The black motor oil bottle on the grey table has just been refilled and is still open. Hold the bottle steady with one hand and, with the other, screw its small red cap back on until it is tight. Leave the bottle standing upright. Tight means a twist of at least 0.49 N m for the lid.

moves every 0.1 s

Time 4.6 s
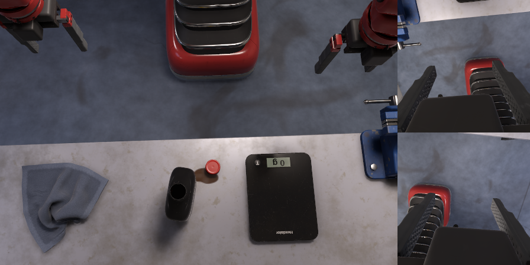C578 R434664330500600500400500497080e431602379 L565664319500600500400500497080e574602367

R501499502 L500499502
R500501501 L500501501
R500508501e501508497 L500508501e498507498
R500516501e501516498 L501517501e499516498
R501525502e501524498 L501525501e499524499
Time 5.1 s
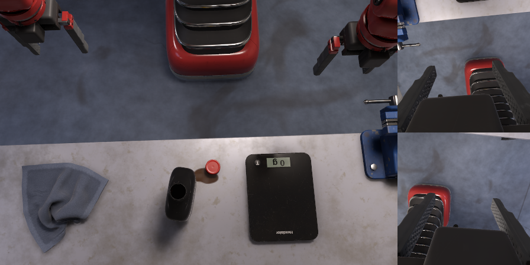C578 R433667330500600500400500497080e431605379 L565667319500600500400500497080e574605367

R501527501e501526498 L501527501e499526499
R501526502e501526498 L501526502e499525499
R500525502e501525498 L501524502e499525499
R500524502e501525498 L500524502e499524499
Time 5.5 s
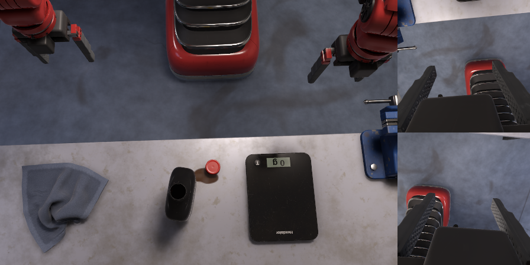C578 R434677330500600500400500497080e431615379 L565677319500600500400500497080e574615367

R500522502e501523497 L500522502e498523498
R501516501e501519497 L500517501e497518498
R501508501 Le497509497
R501502501
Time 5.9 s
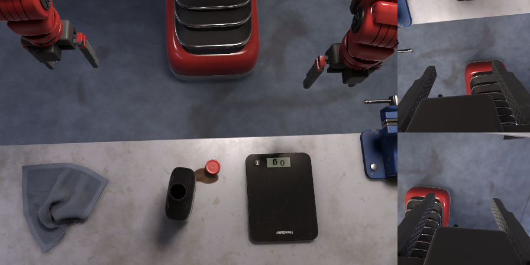C578 R434684330500600500400500497080e431622379 L565684319500600500400500497080e574622367

hold
hold
L501500502
hold
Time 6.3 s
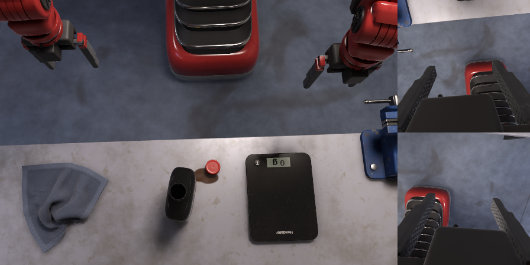C578 R434684330500600500400500497080e431622379 L565684319500600500400500497080e574622367

L499501500499500500500
L493508497497502501500
L484516492494504501500
L474525487490507502500
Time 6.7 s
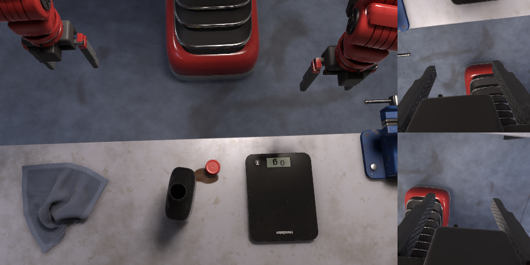C578 R434684330500600500400500497080e431622379 L563687317499600497400499499080e573625367

L466532483487509503500
L461536481486510504500
L458537479484511504500
L456538479484511504500
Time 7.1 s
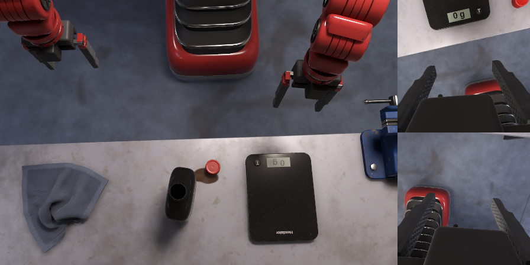C578 R434684330500600500400500497080e431622379 L550699310495598482401497511080e568637370

L456539479483512504500
Re501499499 L457538478483511504500e486525507
L457537478483511504500
L457538479483511504500
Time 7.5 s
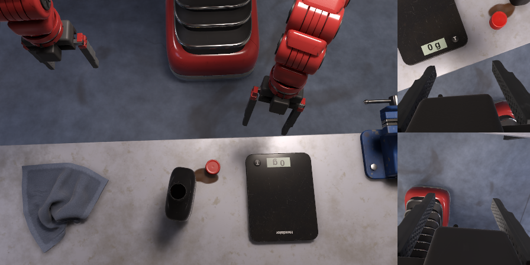C578 R434684330500600500400500497080e431622379 L534713302487593464403496525080e562646373

L456537480483511505500
L460536481484511504500
L464532483486510504500
L469527485488508503500
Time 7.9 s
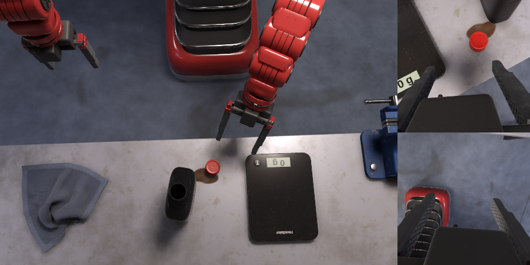C578 R434684330500600500400500497080e431622379 L519727294477584451408497539080e556656372

L474521488489506503500
L481517492492505502500
L486512495494504501500
L493505497
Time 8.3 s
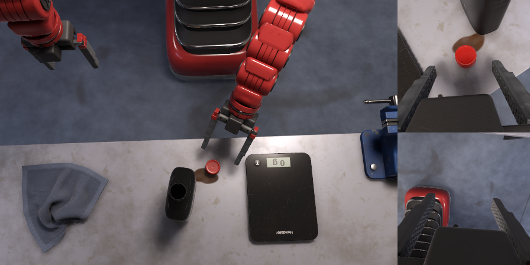C578 R433684330500600500400500497080e431622379 L512733290471578445411499545080e552663371

hold
L501499501
hold
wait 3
L501498502
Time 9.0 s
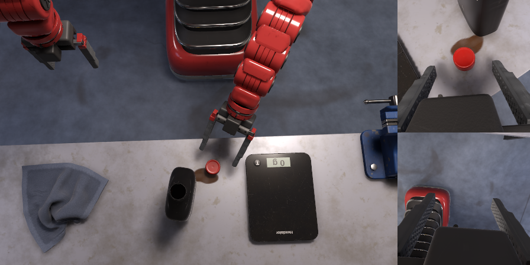C578 R433684330500600500400500497080e431622379 L510735290471577443411500546080e552663371

L501497503
hold
hold
L501498501
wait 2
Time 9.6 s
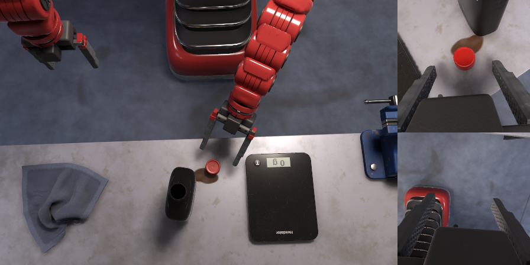C578 R433684330500600500400500497080e431622379 L511734290471577443411500546080e552663371

L497506495499500500482
L493513488
L491520485500500501500
R500499501 L492521486
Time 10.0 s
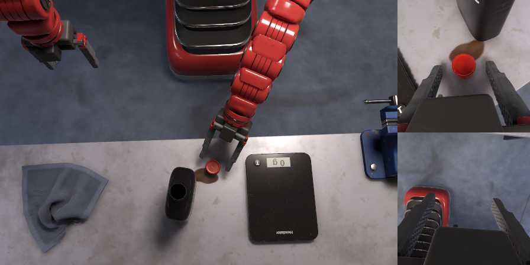C578 R433684330500600500400500497080e431622379 L508739286470577443411499546062e549669369

L495519490
L496513493
L498507496499500499500
hold
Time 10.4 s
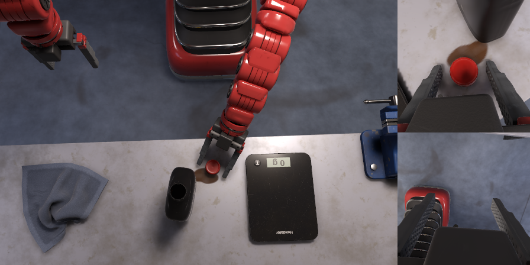C578 R433684330500600500400500497080e431622379 L507744282470577443411500546062e544675366

R501499501
L502498502
hold
hold
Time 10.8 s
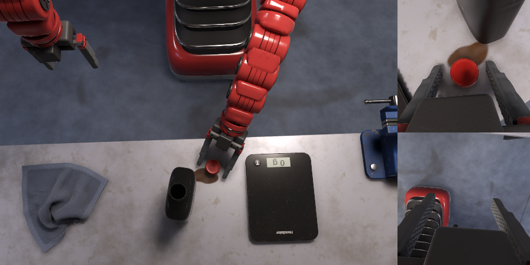C578 R433684330500600500400500497080e431622379 L507744282470577443411500546062e544675366

L501498502500500500460
L500498502500500500460
L500498502500500500460
hold
R501498502 L502499502500500500460
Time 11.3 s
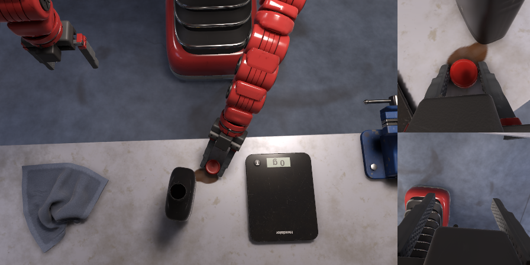C578 R433684330500600500400500497080e431622379 L506744282471577443411500546039e543675366

L502499503500500500490
L501499503500500500490
L501499502500499500490
R501499501 L501499502
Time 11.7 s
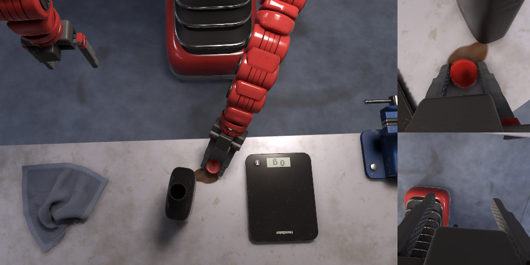C578 R433684330500600500400500497080e431622379 L506744282471577443411500546039e543675366

hold
hold
hold
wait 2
R506504492496500500500 L502488505500501500500
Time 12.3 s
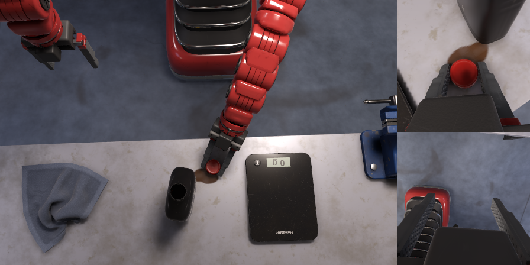C578 R433684330500600500400500497080e431622379 L506744282471577443411500545039e543675366

R512509482493501501500e509518495 L504478509e511493507
R520514472488501501500e514524494 L509468517500503500500e521491514
R524517467486501501500e518527495 L513465525500505501500e526493521
R521514470486501501500e516523498 L514469526500506501500e526491520
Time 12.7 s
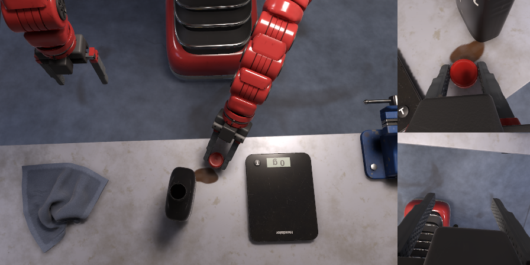C578 R439689321500599489400499498080e435629377 L509735287470577443412501548039e549672371

R516510479489501501500 L511478522500505501500
R511506487492501501500 L508489518501505500500
R508505490493501501500e508511501 L506492515501504500500e508504510
R508505491494501501500e509515500 L502490513500505500500e498514513
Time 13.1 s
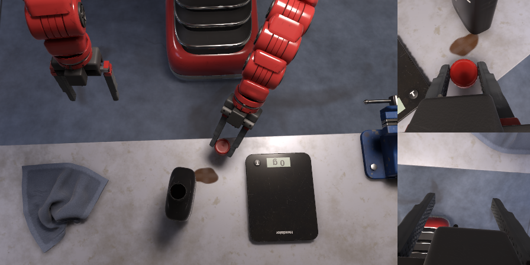C578 R443693314498598478400498499080e438634378 L512729293466577445415501553039e555669377

R509505491494500500500e512521499 L504490513500504501500e486527518
R509504490494500501500e516526497 L509491513500503500500e479526518
R510503490494500501500e524531496 L511495515500503500500e479522517
R513503489492500501500e537538495 L511494517500503499500e481513514
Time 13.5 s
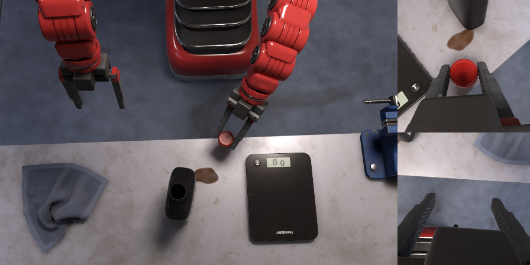C578 R446694311498596472400497500080e444642378 L514727297463576447418500557039e550678383

R514506490491501501500e547542496 L510493520500504500500e482510513
R514509493491502501500e551539499 L511491521501505500500e485507511
R514511494491502502500e548532502 L511489521500505499500e486504508
R519510490488502502500e552531506 L511488523500506499500e489501507
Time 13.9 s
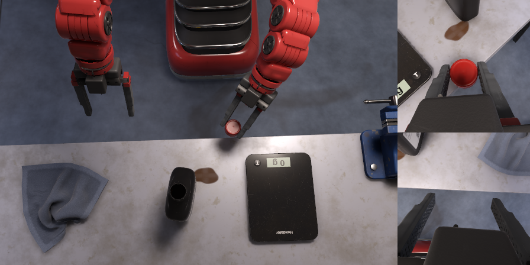C578 R451697307497592461400497501080e460656377 L518724305460576449421499561039e543681389

R526512486483503503500e562535511 L512486526500507499500e491499507
R532513485480503503500e566540515 L512486524500507500500e494501503
R534514484479504503500e563543518 L510487520500506499500
R536514482479504503500e554546519 L506490512500504499500
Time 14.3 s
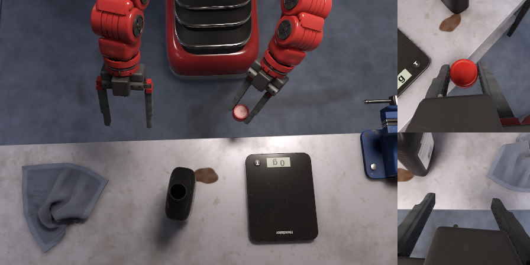C578 R461703301494581442400496506080e482669382 L523720313457576452426500567039e540682392

R537513480478504503500 L501494507
R539513479478503503500 L500497502
R540511477477503502500e530543522 L499498501e503500498
R540511478478503501500 Le503501498
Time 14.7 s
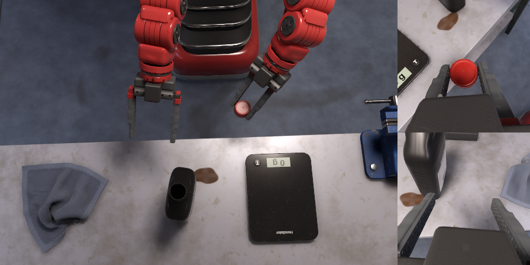C578 R474709294488564424401496511080e496684390 L523719315456577453427500569039e540681392

R538509478479503500500e517537515
R535509480481502500500e511529512 Le503501498
R529506483484502500500e506522508 Le503502498
R523505487487501499500
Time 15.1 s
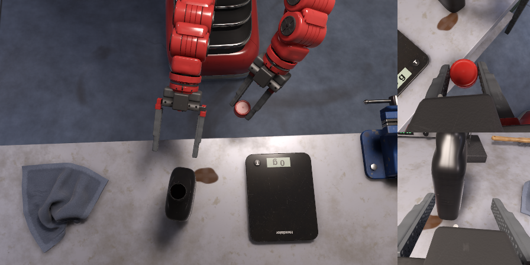C578 R486713287485546412401498516080e502695395 L523719314456577453427500569039e540680392

R518503490490500499500
R512499493493500499500
hold
R502498500
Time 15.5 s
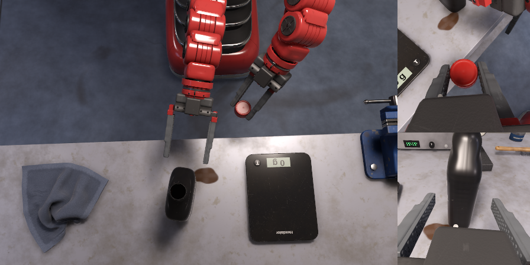C578 R491714284484538409401500517080e503699396 L523719314456577453427500568039e540681392

hold
hold
hold
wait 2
R500497502
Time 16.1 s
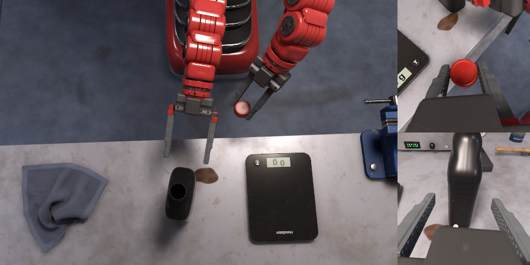C578 R491714284485538409401500517080e503699396 L523719314456577453427500569039e540681392

hold
hold
hold
R499499491
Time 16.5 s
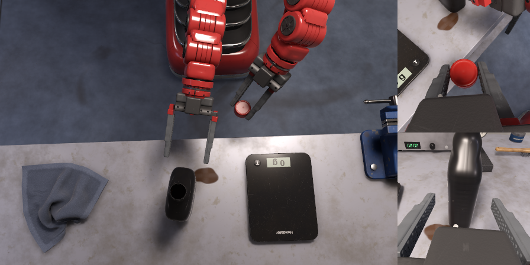C578 R491714284485538409401500517080e503699396 L523719314456577453427500568039e540681392

R497500480
R494502467
R492504461
R492504460
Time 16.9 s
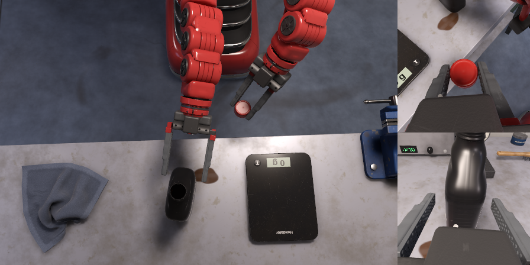C578 R490714274484537409401500517080e496698386 L523719314456577453427500568039e540681392

R493504463
R493503469
R494501474
R496500480
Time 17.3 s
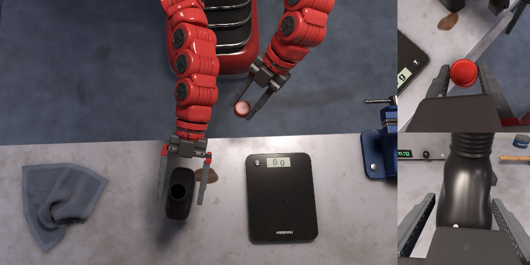C578 R487716260484537409401500517080e489692374 L523719314456577453427500568039e539681392

R497501486
hold
R499500498
hold
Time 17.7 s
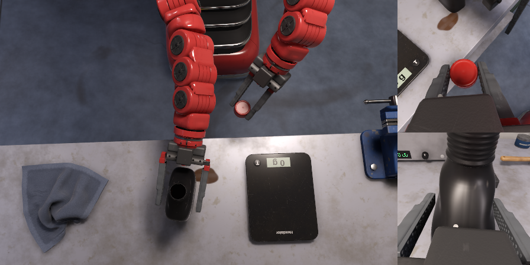C578 R487717257484538409401500517080e487690370 L523719314456577453427500568039e539681392

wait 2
R500498502500500500460
R500498502500500500460
R500498502500500500460
R500498501500500500460
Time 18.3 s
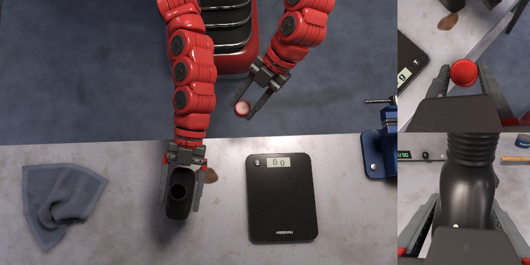C578 R487717257485538409401500517060e487689369 L523719314456577453427500568039e539681392

R500498501500500500460
R499499501500500500490
R499499501500500500490
R499499501500500500490
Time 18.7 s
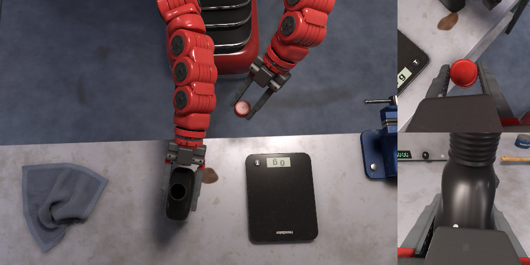C578 R487717257485538409401500517056e487689369 L523719314456577453427500568039e539681392

hold
hold
hold
hold
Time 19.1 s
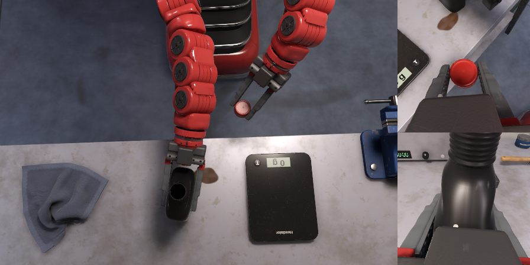C578 R487717257485538409401500517056e487689369 L523719314456577453427500568039e540681392

R499492501
R498486503
R499480511500497501500
R501477523499495500500
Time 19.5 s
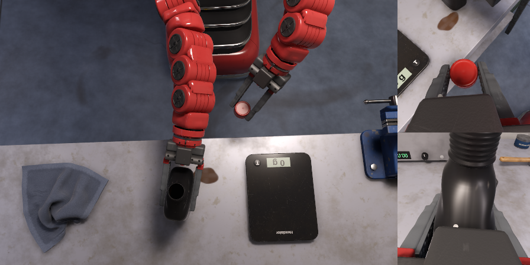C578 R486714258485539409401500516056e487689371 L523719314456577453427500569039e539681392

R503484538499492500500
R503487545498490500500
R502492550498490500500e518510549 L500498502
R500492551498490500500e525506546 Le501501498
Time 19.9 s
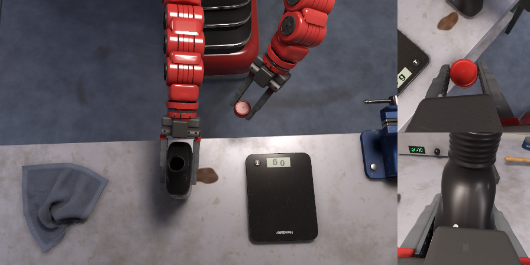C578 R487711273496539408400500505056e490692386 L523719314456577453427500568039e539681392

R499494552498490500500e527503542
R499496553499490500500e524502538
R500498553499490500500e519509533 L500499502
R501496554499489500500e510517530
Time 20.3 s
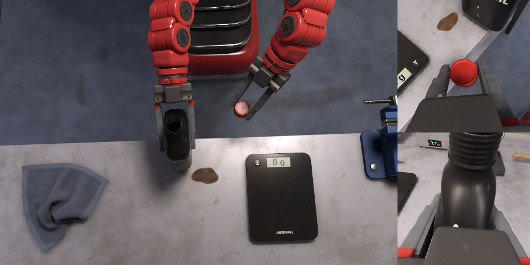C578 R486711292508538408400501492056e499693401 L523718314456577453427500569039e540681392

R502496555499489501500e502524529
R502495556499488501500
R504496558499486501500
R505509554499483500500 L494496503
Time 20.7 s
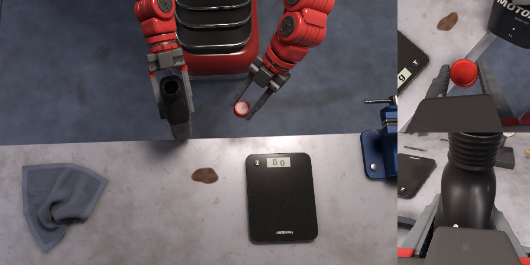C578 R486711312522538410403501477056e499701413 L523719314456577453427500569039e539681392

R505525543499481500500 L484492505e488503500
R505538527499480500500 L470486508499500499500
R504544514499481500500e480516500 L458481511e469502504
R503539507499483500500e473520493 L450476513499500499500e464497507
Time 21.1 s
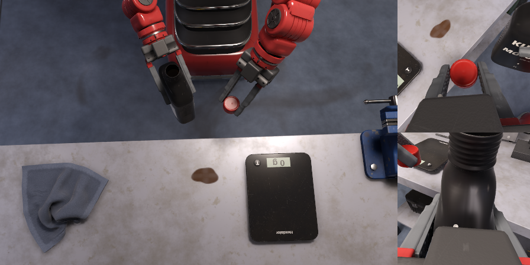C578 R488724324542537417411500455056e491708417 L514715317457577453427501569039e532681393

R504534505500486500500e481513495 L447473514499499499500e463493509
R503527505501488501500e475518493 L448473516
R502519503500491501500e480514494 L451476518
R500511503e486510496 L457482519
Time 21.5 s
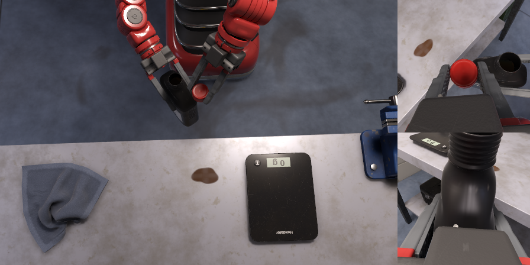C578 R489736325554537425419500442056e483715415 L496706322458577452426502568039e519678397

L463489518500501501500
R501499502500499500500 L472495516501501502500
L479499513
L487500508
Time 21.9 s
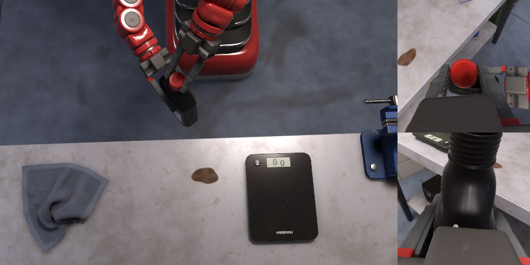C578 R489737325556537426420500440056e482716415 L484704327456577453427500568039e511676402

R500496501
hold
L501498502
hold
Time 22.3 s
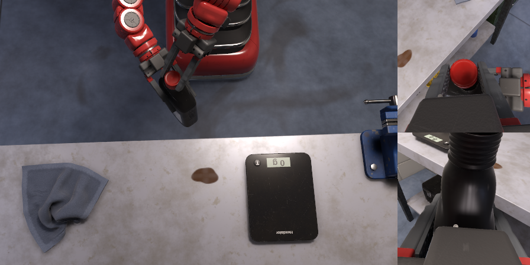C578 R489737325556537426420500440056e482715414 L482704328456577453427500568039e510676403

hold
hold
L500500503
L501501505
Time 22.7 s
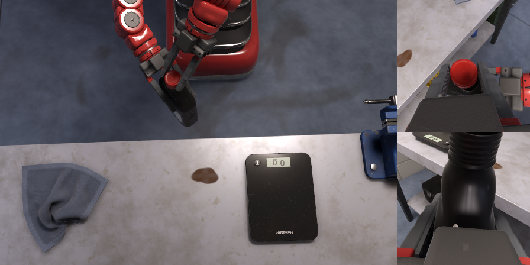C578 R489737325556537426420500440056e482715414 L482704328456577453427500568039e510676403

L501502506
L501503506
L501504505
L501504504
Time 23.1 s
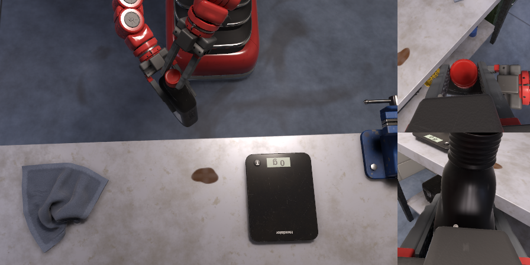C578 R489737325556537426420500440056e482715414 L482706329456577453427500569039e510677404

L501503503
L501503503
L501503502
L501503502
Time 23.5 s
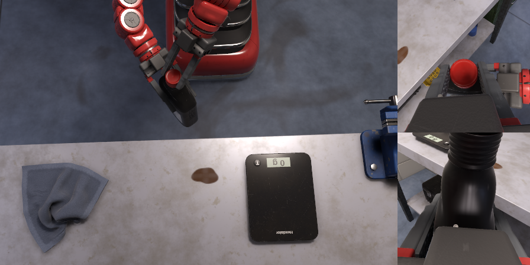C578 R489737325556537426420500440056e482715414 L482708330456577453427500569039e509679405

L501502501
L501502501
L501502501
L501502502
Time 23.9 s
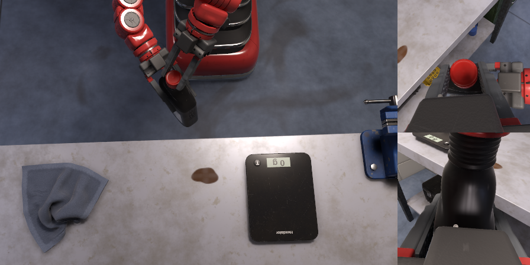C578 R489737325556537426420500440056e482715414 L482709330456577453427500568039e510679405

hold
hold
hold
L501502501
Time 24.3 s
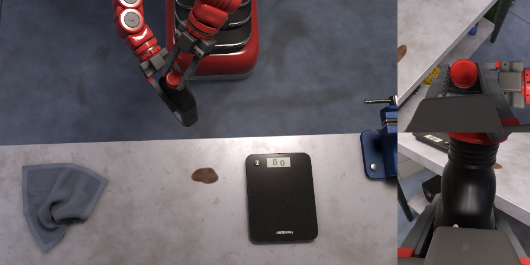C578 R489737325556537426420500440056e482715414 L483710330456577453427500568039e510680406

L501506501
L501508502
L501506502
L501503502
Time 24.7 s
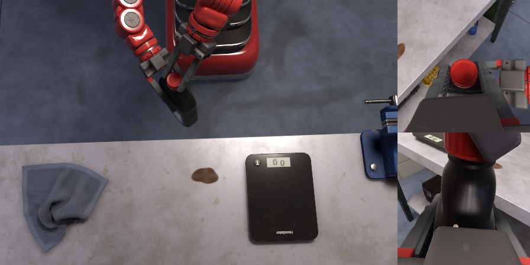C578 R489737325556537426420500440056e482715414 L483712330456577453427500568039e510682406

hold
hold
hold
L500499502501500500518
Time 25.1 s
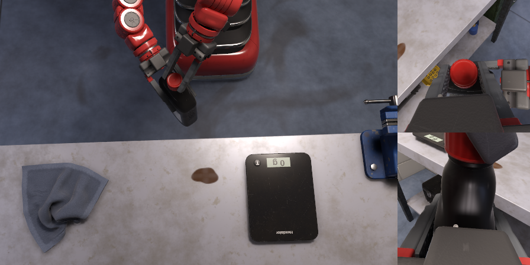C578 R489737325556537426420500440056e482716415 L483713330456577453427501568039e510682406

hold
hold
L501499501500500501500
hold
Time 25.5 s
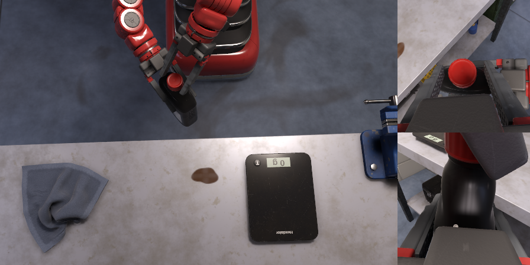C578 R489737325556537426420500440056e482715414 L483713330456577453427500568057e510682406

hold
hold
L500498502
L500498502503496502500
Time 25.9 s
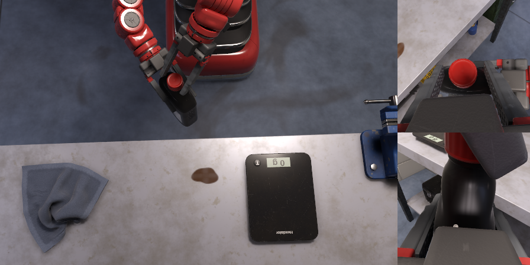C578 R489737325556537426420500440056e482715414 L483713330456577453427500568057e510682406

L501498502508488505500
L502499502516478507500
L501499502525469507500
L501499503531463504500
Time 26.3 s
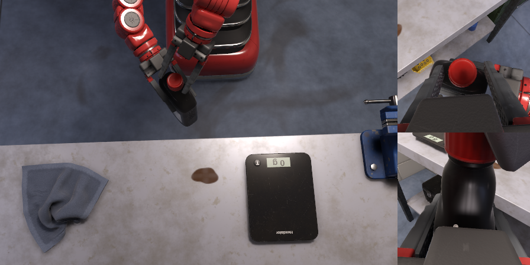C578 R489737325556537426420500440056e482715414 L483713330459580456417487554057e510678404

L502499503533459499500
L503499503532458495500
L505500504529459492500
L507501504526460491500e517457444
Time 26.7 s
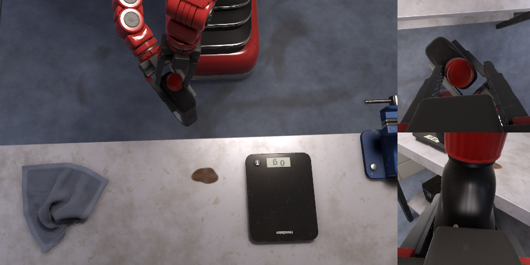C578 R489737325556537426420500440056e482715414 L482714330482596478402480493057e514667387

R501497502 L507499504522458491500e504457452
L505498504518454492500e493459463
L501495504513450495500e490462474
Re499500498 L500496503507448498500e498462483
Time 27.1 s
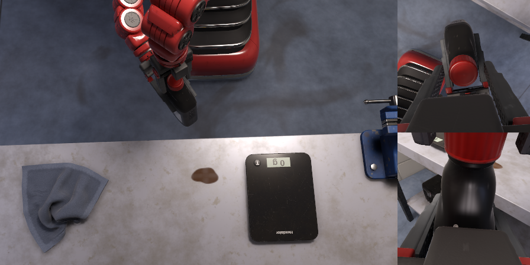C578 R489737325556537426420500440056e482715415 L484714331500600497421498439057e513652373

Re499500499 L501497503503447500500e505466490
R501497501e499500499 L502498502500450501500e505478495
L502498502499454501500
Re499500499 L501498502499462501500e501493499
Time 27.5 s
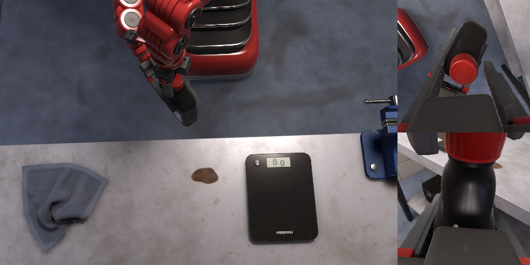C578 R489737325556537426420500440056e482716415 L484714331501600500466500406057e514643371

L501499502500471500500
L501498502500483500500
hold
R500496502
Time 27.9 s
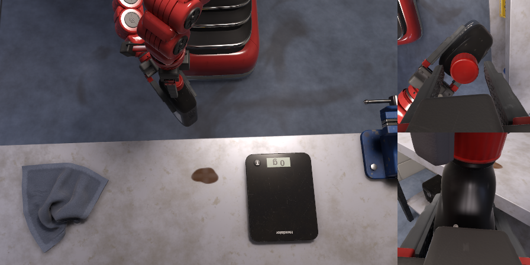C578 R489737325556537426420500440056e482716415 L484714331501600500499500400057e514642371

hold
hold
L501499501500500500460
L501499501500499500460
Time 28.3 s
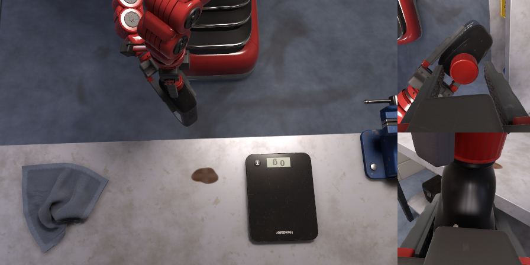C578 R489737325556537426420500440056e482716415 L484714331501600500499500400051e515642370

L501499502500500500460
L501498502499500500461
hold
hold
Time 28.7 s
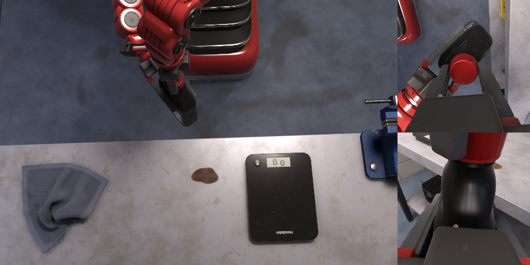C578 R489737325556537426420500440056e482716415 L484714331501600499499499400039e515642371

L502498501500502500500
L502499501500514500500
L502499501500529500500
L502499501500546500500
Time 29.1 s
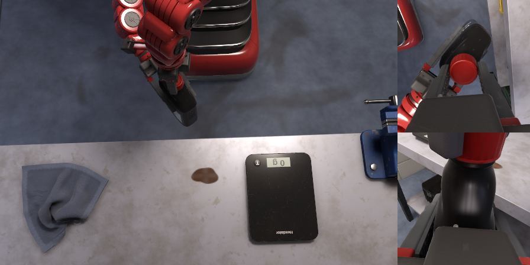C578 R489737325556538426420500440056e482716415 L484714331501600500484500401039e515642370

L501498501500557500500
R500497502 L501498501500563500500
L501499501500566500500
L501499501500567500500
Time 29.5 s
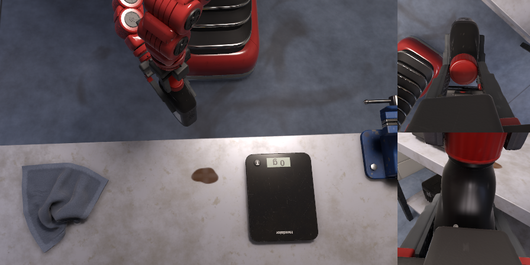C578 R489737325555538426420500440056e482716415 L484714331501600500421501439039e514641370

R501497502 L501498501500567500500
L501498501500566500500
L501498502500566501500
L500499502500567501500
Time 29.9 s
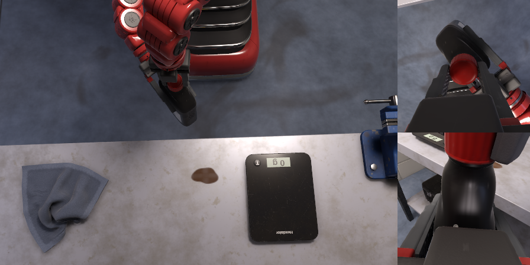C578 R489737325556538426420500440056e482716414 L484714331502600500401502517039e514640370

L500499502500567501500
L500498502501567500500
L500498502501566500500
L500498502501567501500
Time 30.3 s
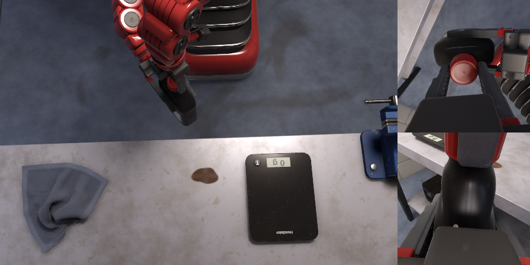C578 R489737325556538426420501440056e482715414 L484714331502600499446502584039e514640370

L500499502501567501500
L500499502501567500500
L500499503501566500500
L500498503501563500500
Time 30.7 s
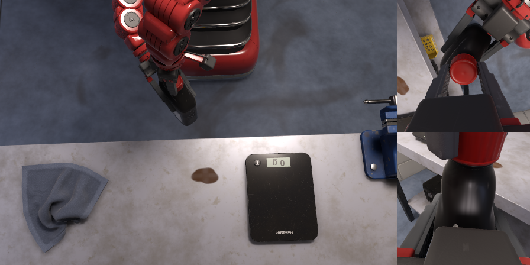C578 R489737325556538426420501440056e482716414 L485714331501600499516501599039e515641371

L500498503501558500500
L501498503501548500500
L501499503501538500500
L501499503501529500500
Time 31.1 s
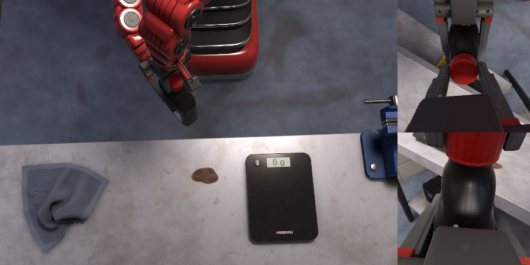C578 R489737325556537426420501440056e482716415 L484714331501600499574500567039e515641371

L501498503501524500500
L501498503501521500500
L501498503501521500500
L501499503501521500500
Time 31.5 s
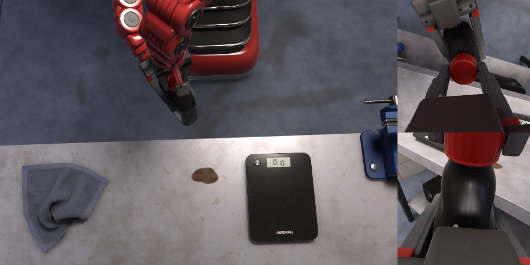C578 R489737325556537426420501440056e482716415 L484714331500600499592500538039e515641371

L501498503501521500500
L501498503501521499500
L501498503501520499500
L501498503501517499500
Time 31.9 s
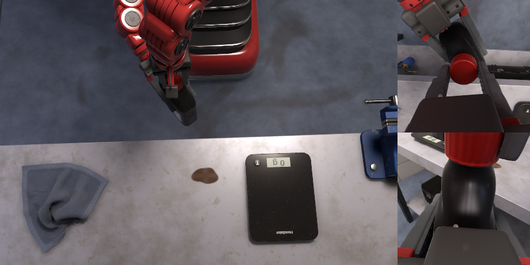C578 R489737325555537425419501441056e482716415 L484714331500600499599500515039e515641370

R500497502500500500500 L501498502500500500500
hold
R500497501
hold
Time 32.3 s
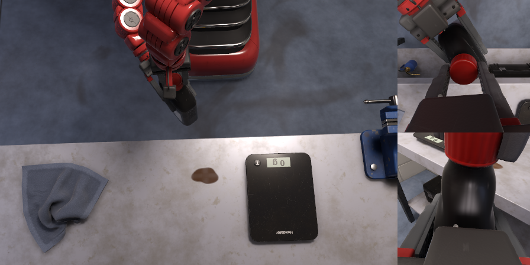C578 R489737325556537426420501440056e482716415 L484714331501600499599500513039e515641370

R500497501500503500500
hold
L502498502500499500500
R500497501500503501500 L501499501500501500500
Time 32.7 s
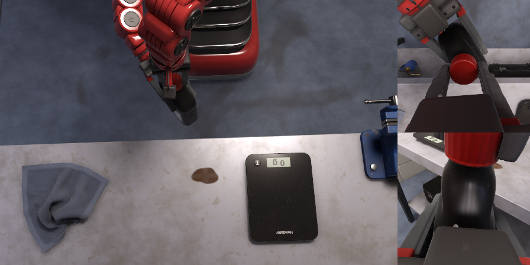C578 R489737325556537426420501440056e482716415 L484714331501600499599500512039e515641370

L501499501500504500500
L501499502499505500500
L501498502499505500500
hold
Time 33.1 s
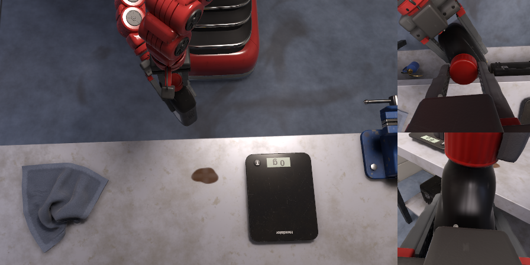C578 R489737325554537424418501443056e484716416 L484714331500600499600500508039e515641370

R501497502500502500500 L501498502500500500500
hold
hold
R500497501
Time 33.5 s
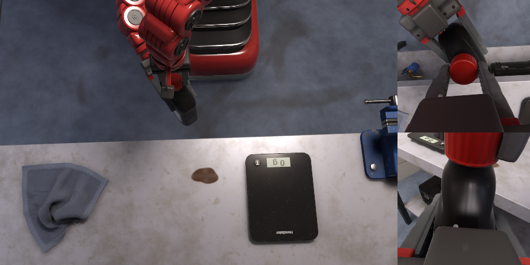C578 R489737325552537423417502444056e484715416 L484714331501600500600499507039e515641370

hold
hold
L501499502500501500500
L501499502500503500500
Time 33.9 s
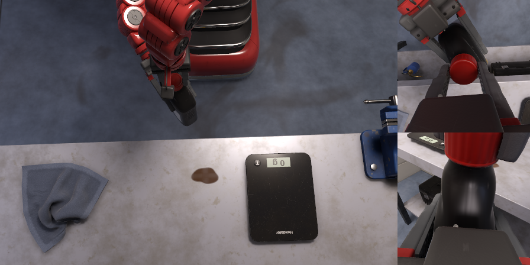C578 R489737325552537423417501444056e484716416 L484714331500600499600500507039e515641370

L501498502500505500500
L501498502500506500500
L501498502500506500500
R501497502500496501500
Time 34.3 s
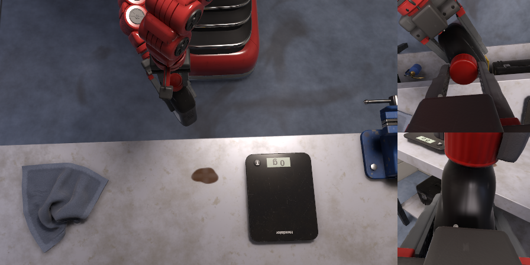C578 R489737325550537422416501446056e486715417 L484714331500600500600500503039e515641370

hold
R501497502499495501500
hold
R501497502500496500500
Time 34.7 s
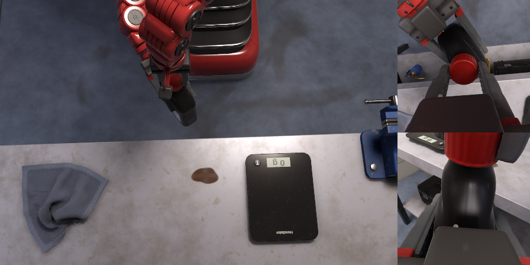C578 R489737325552537423417501445056e484716416 L484714331500600500600500502039e515641370

R501497502500496500500
R501497502
L501498502499503500500
hold
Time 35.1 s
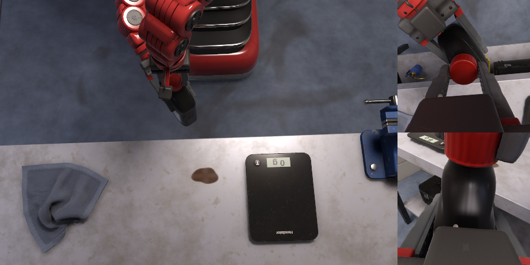C578 R489737325553537423417501444056e484716416 L484714331500600500600500502039e515641370

L502498502499503500531
hold
hold
hold
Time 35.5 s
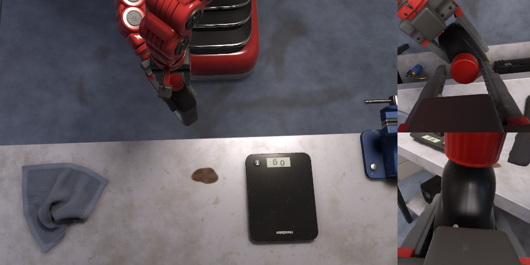C578 R489737325554537425419501442056e483716416 L484714331500600499600500501057e515641371

hold
hold
hold
hold
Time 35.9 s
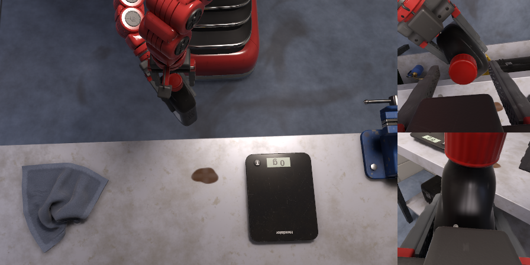C578 R489737325555537425419501442056e483716415 L484714331500600499600500500070e515641371

L501496502
L502485502
L507475501501500500500
L524473500e521485496
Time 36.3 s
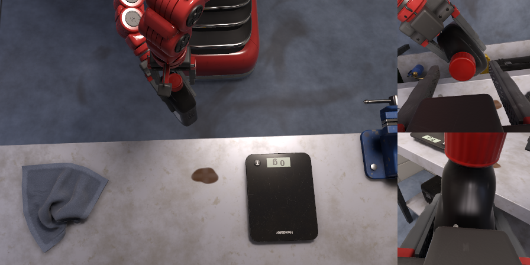C578 R489737325555537425419501442056e483716415 L484712331500600499600500500070e516639370

R500495502 L543480499e539487496
R500490501500502500500 L560489498e553493497
R501482501500504501500e503496499 L567495498e558500499
R500473500500508501500e519486506 L569498498e558506499
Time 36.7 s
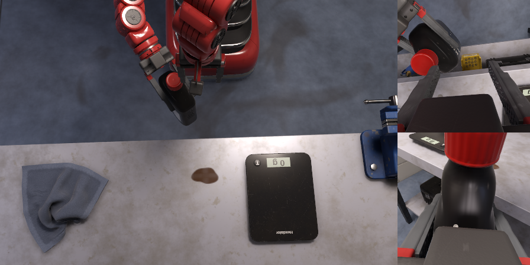C578 R489736325554537424418501443056e484715416 L500706330500600499600500500070e532636370

R499465500499511501500e515488502 L568499498e555508501
R498456499499514500500e530476508 L565499498
R498450495499516500500e531474506 L560498497
R499450486500518500500e532472500 L552499498
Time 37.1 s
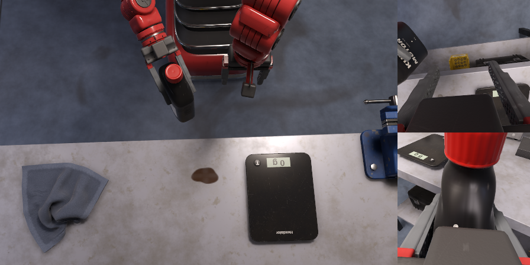C578 R488721324539538416410500457056e492707418 L526706328500600499600500500070e551639372

R498456474499518500500e527476492 L544499499
R498468459499517500500e520481481 L533500500
R498482450499515499500e508491473 L523499500
R498491444500513500500e499497468 L512499500
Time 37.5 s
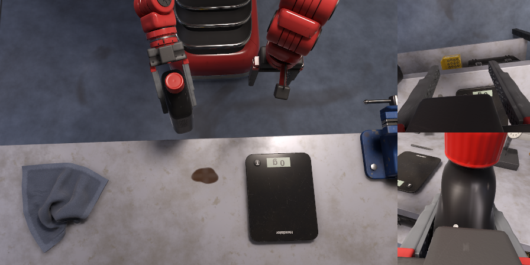C578 R488711313523538410403499475056e500701412 L539706328500600500600500500070e561640373

R496495444500513500500e494496465
R496495444500512500500e492493464
R496496445500512500500e488491462
R497495446499511500500e485490460
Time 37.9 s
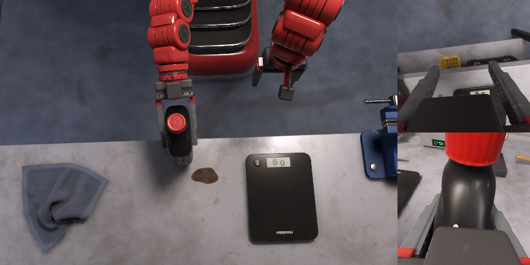C578 R488710291509538408400499490056e497699398 L541706328500600500600500500070e561641373

R498497449500511500500e483489458
R498496453500510500500e481488457 Le500500497
R497496457500509500500e483485456 Le499500497
R497495462499508500500e488482459 L501498502
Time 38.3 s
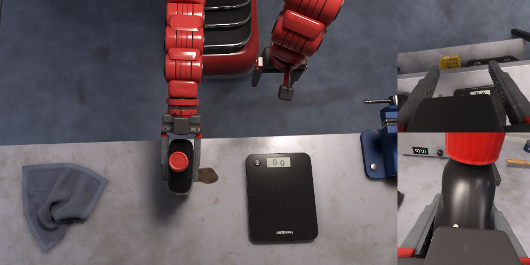C578 R488711270495538408400499505056e490696383 L541706328500600500600500500070e561641373

R496496467499507500500e492479462
R496501474500506500500e495481468
R496505481500505500500e498484474
R496509490500504500500e500493482
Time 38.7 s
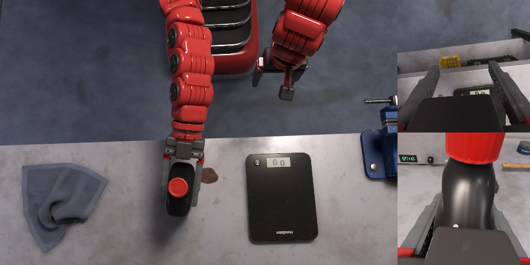C578 R487712259487537408401499513056e488690372 L541706327500600500600500500070e561639373

R497511496e500499489 L499499502
R497509501e499501493
R499504502e499500495
Re500499496
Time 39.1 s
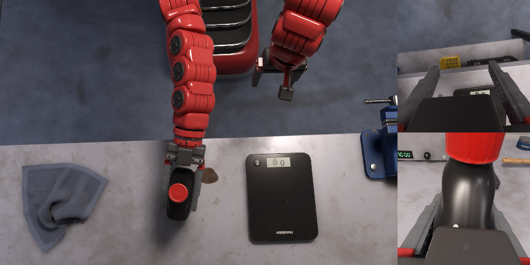C578 R487716257486537408401499515056e488691370 L541706327500600500600500500070e561640373

R499499502 L500498502
hold
R499499501501500500500
hold
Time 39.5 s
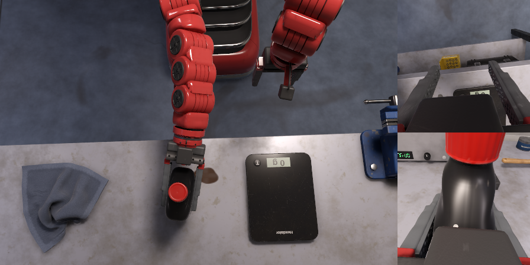C578 R487716257486537408401500515056e488691370 L541706328500600500600500500070e561640373

hold
R499497502500498500500
hold
hold
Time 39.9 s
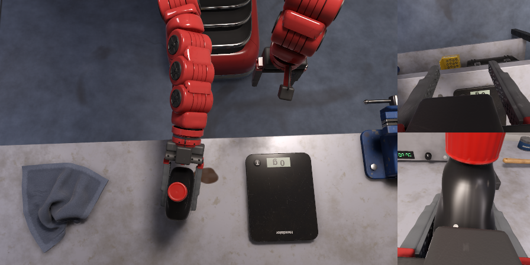C578 R487716258487537408401500514056e487692371 L541706328500600500600500500070e561640373

hold
hold
R500498501500502500524
L500499502
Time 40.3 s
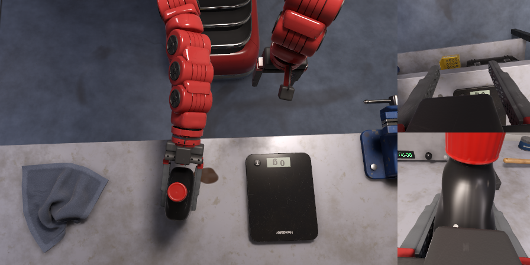C578 R487716257488537408401500513056e487692370 L541706328500600500600500500070e561640373

R500498501
hold
hold
hold
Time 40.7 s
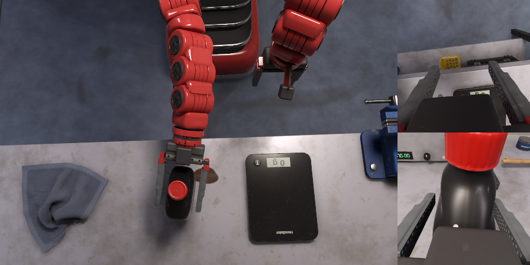C578 R487716257486537408401500515080e488691370 L541706328500600500600500500070e561640373

hold
hold
R500500505500501500500
R501503512500502500500
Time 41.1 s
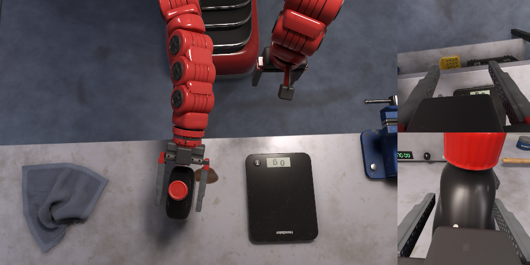C578 R487716258486537408401500515080e488691370 L541706328500600500600500500070e561640373

R504506523
R506506534500501501500
R506507542
R507505545
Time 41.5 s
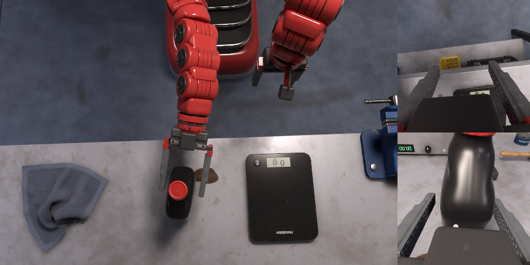C578 R489718268485537408401500516080e492700380 L541706328500600500600500500070e561640373

R506506544
R506506538
R504503531500501500500
R502502523
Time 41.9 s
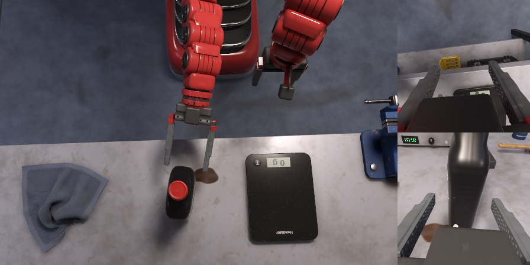C578 R491720282485537408401500516080e497707393 L541706328500600500600500500070e561640373

R502502516
R501500509
hold
hold
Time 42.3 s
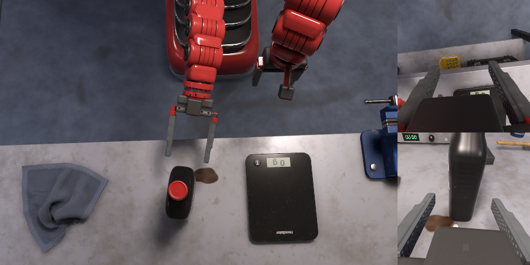C578 R491721286484538409401500517080e499709397 L541706328500600500600500500070e561640373

hold
hold
R499499501
hold
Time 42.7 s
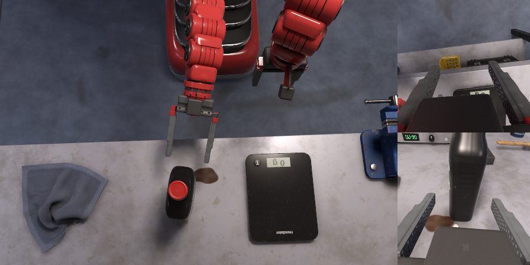C578 R491721286484538409401500517080e499709397 L541706328500600500600500500070e561640373

hold
hold
hold
hold
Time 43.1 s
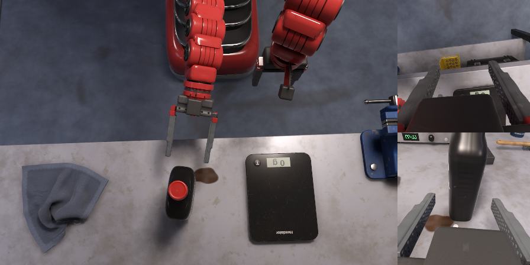C578 R491721286484538409401500517080e499709397 L541706328500600500600500500070e561640373

hold
hold
hold
hold
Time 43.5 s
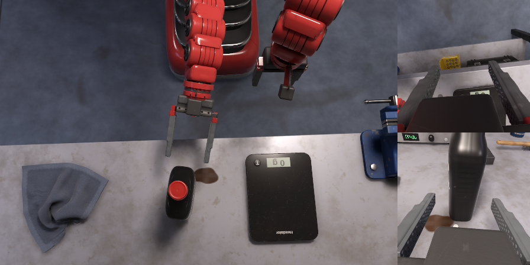C578 R491721286484538409401500517080e499709397 L541706328500600500600500500070e561640373

done
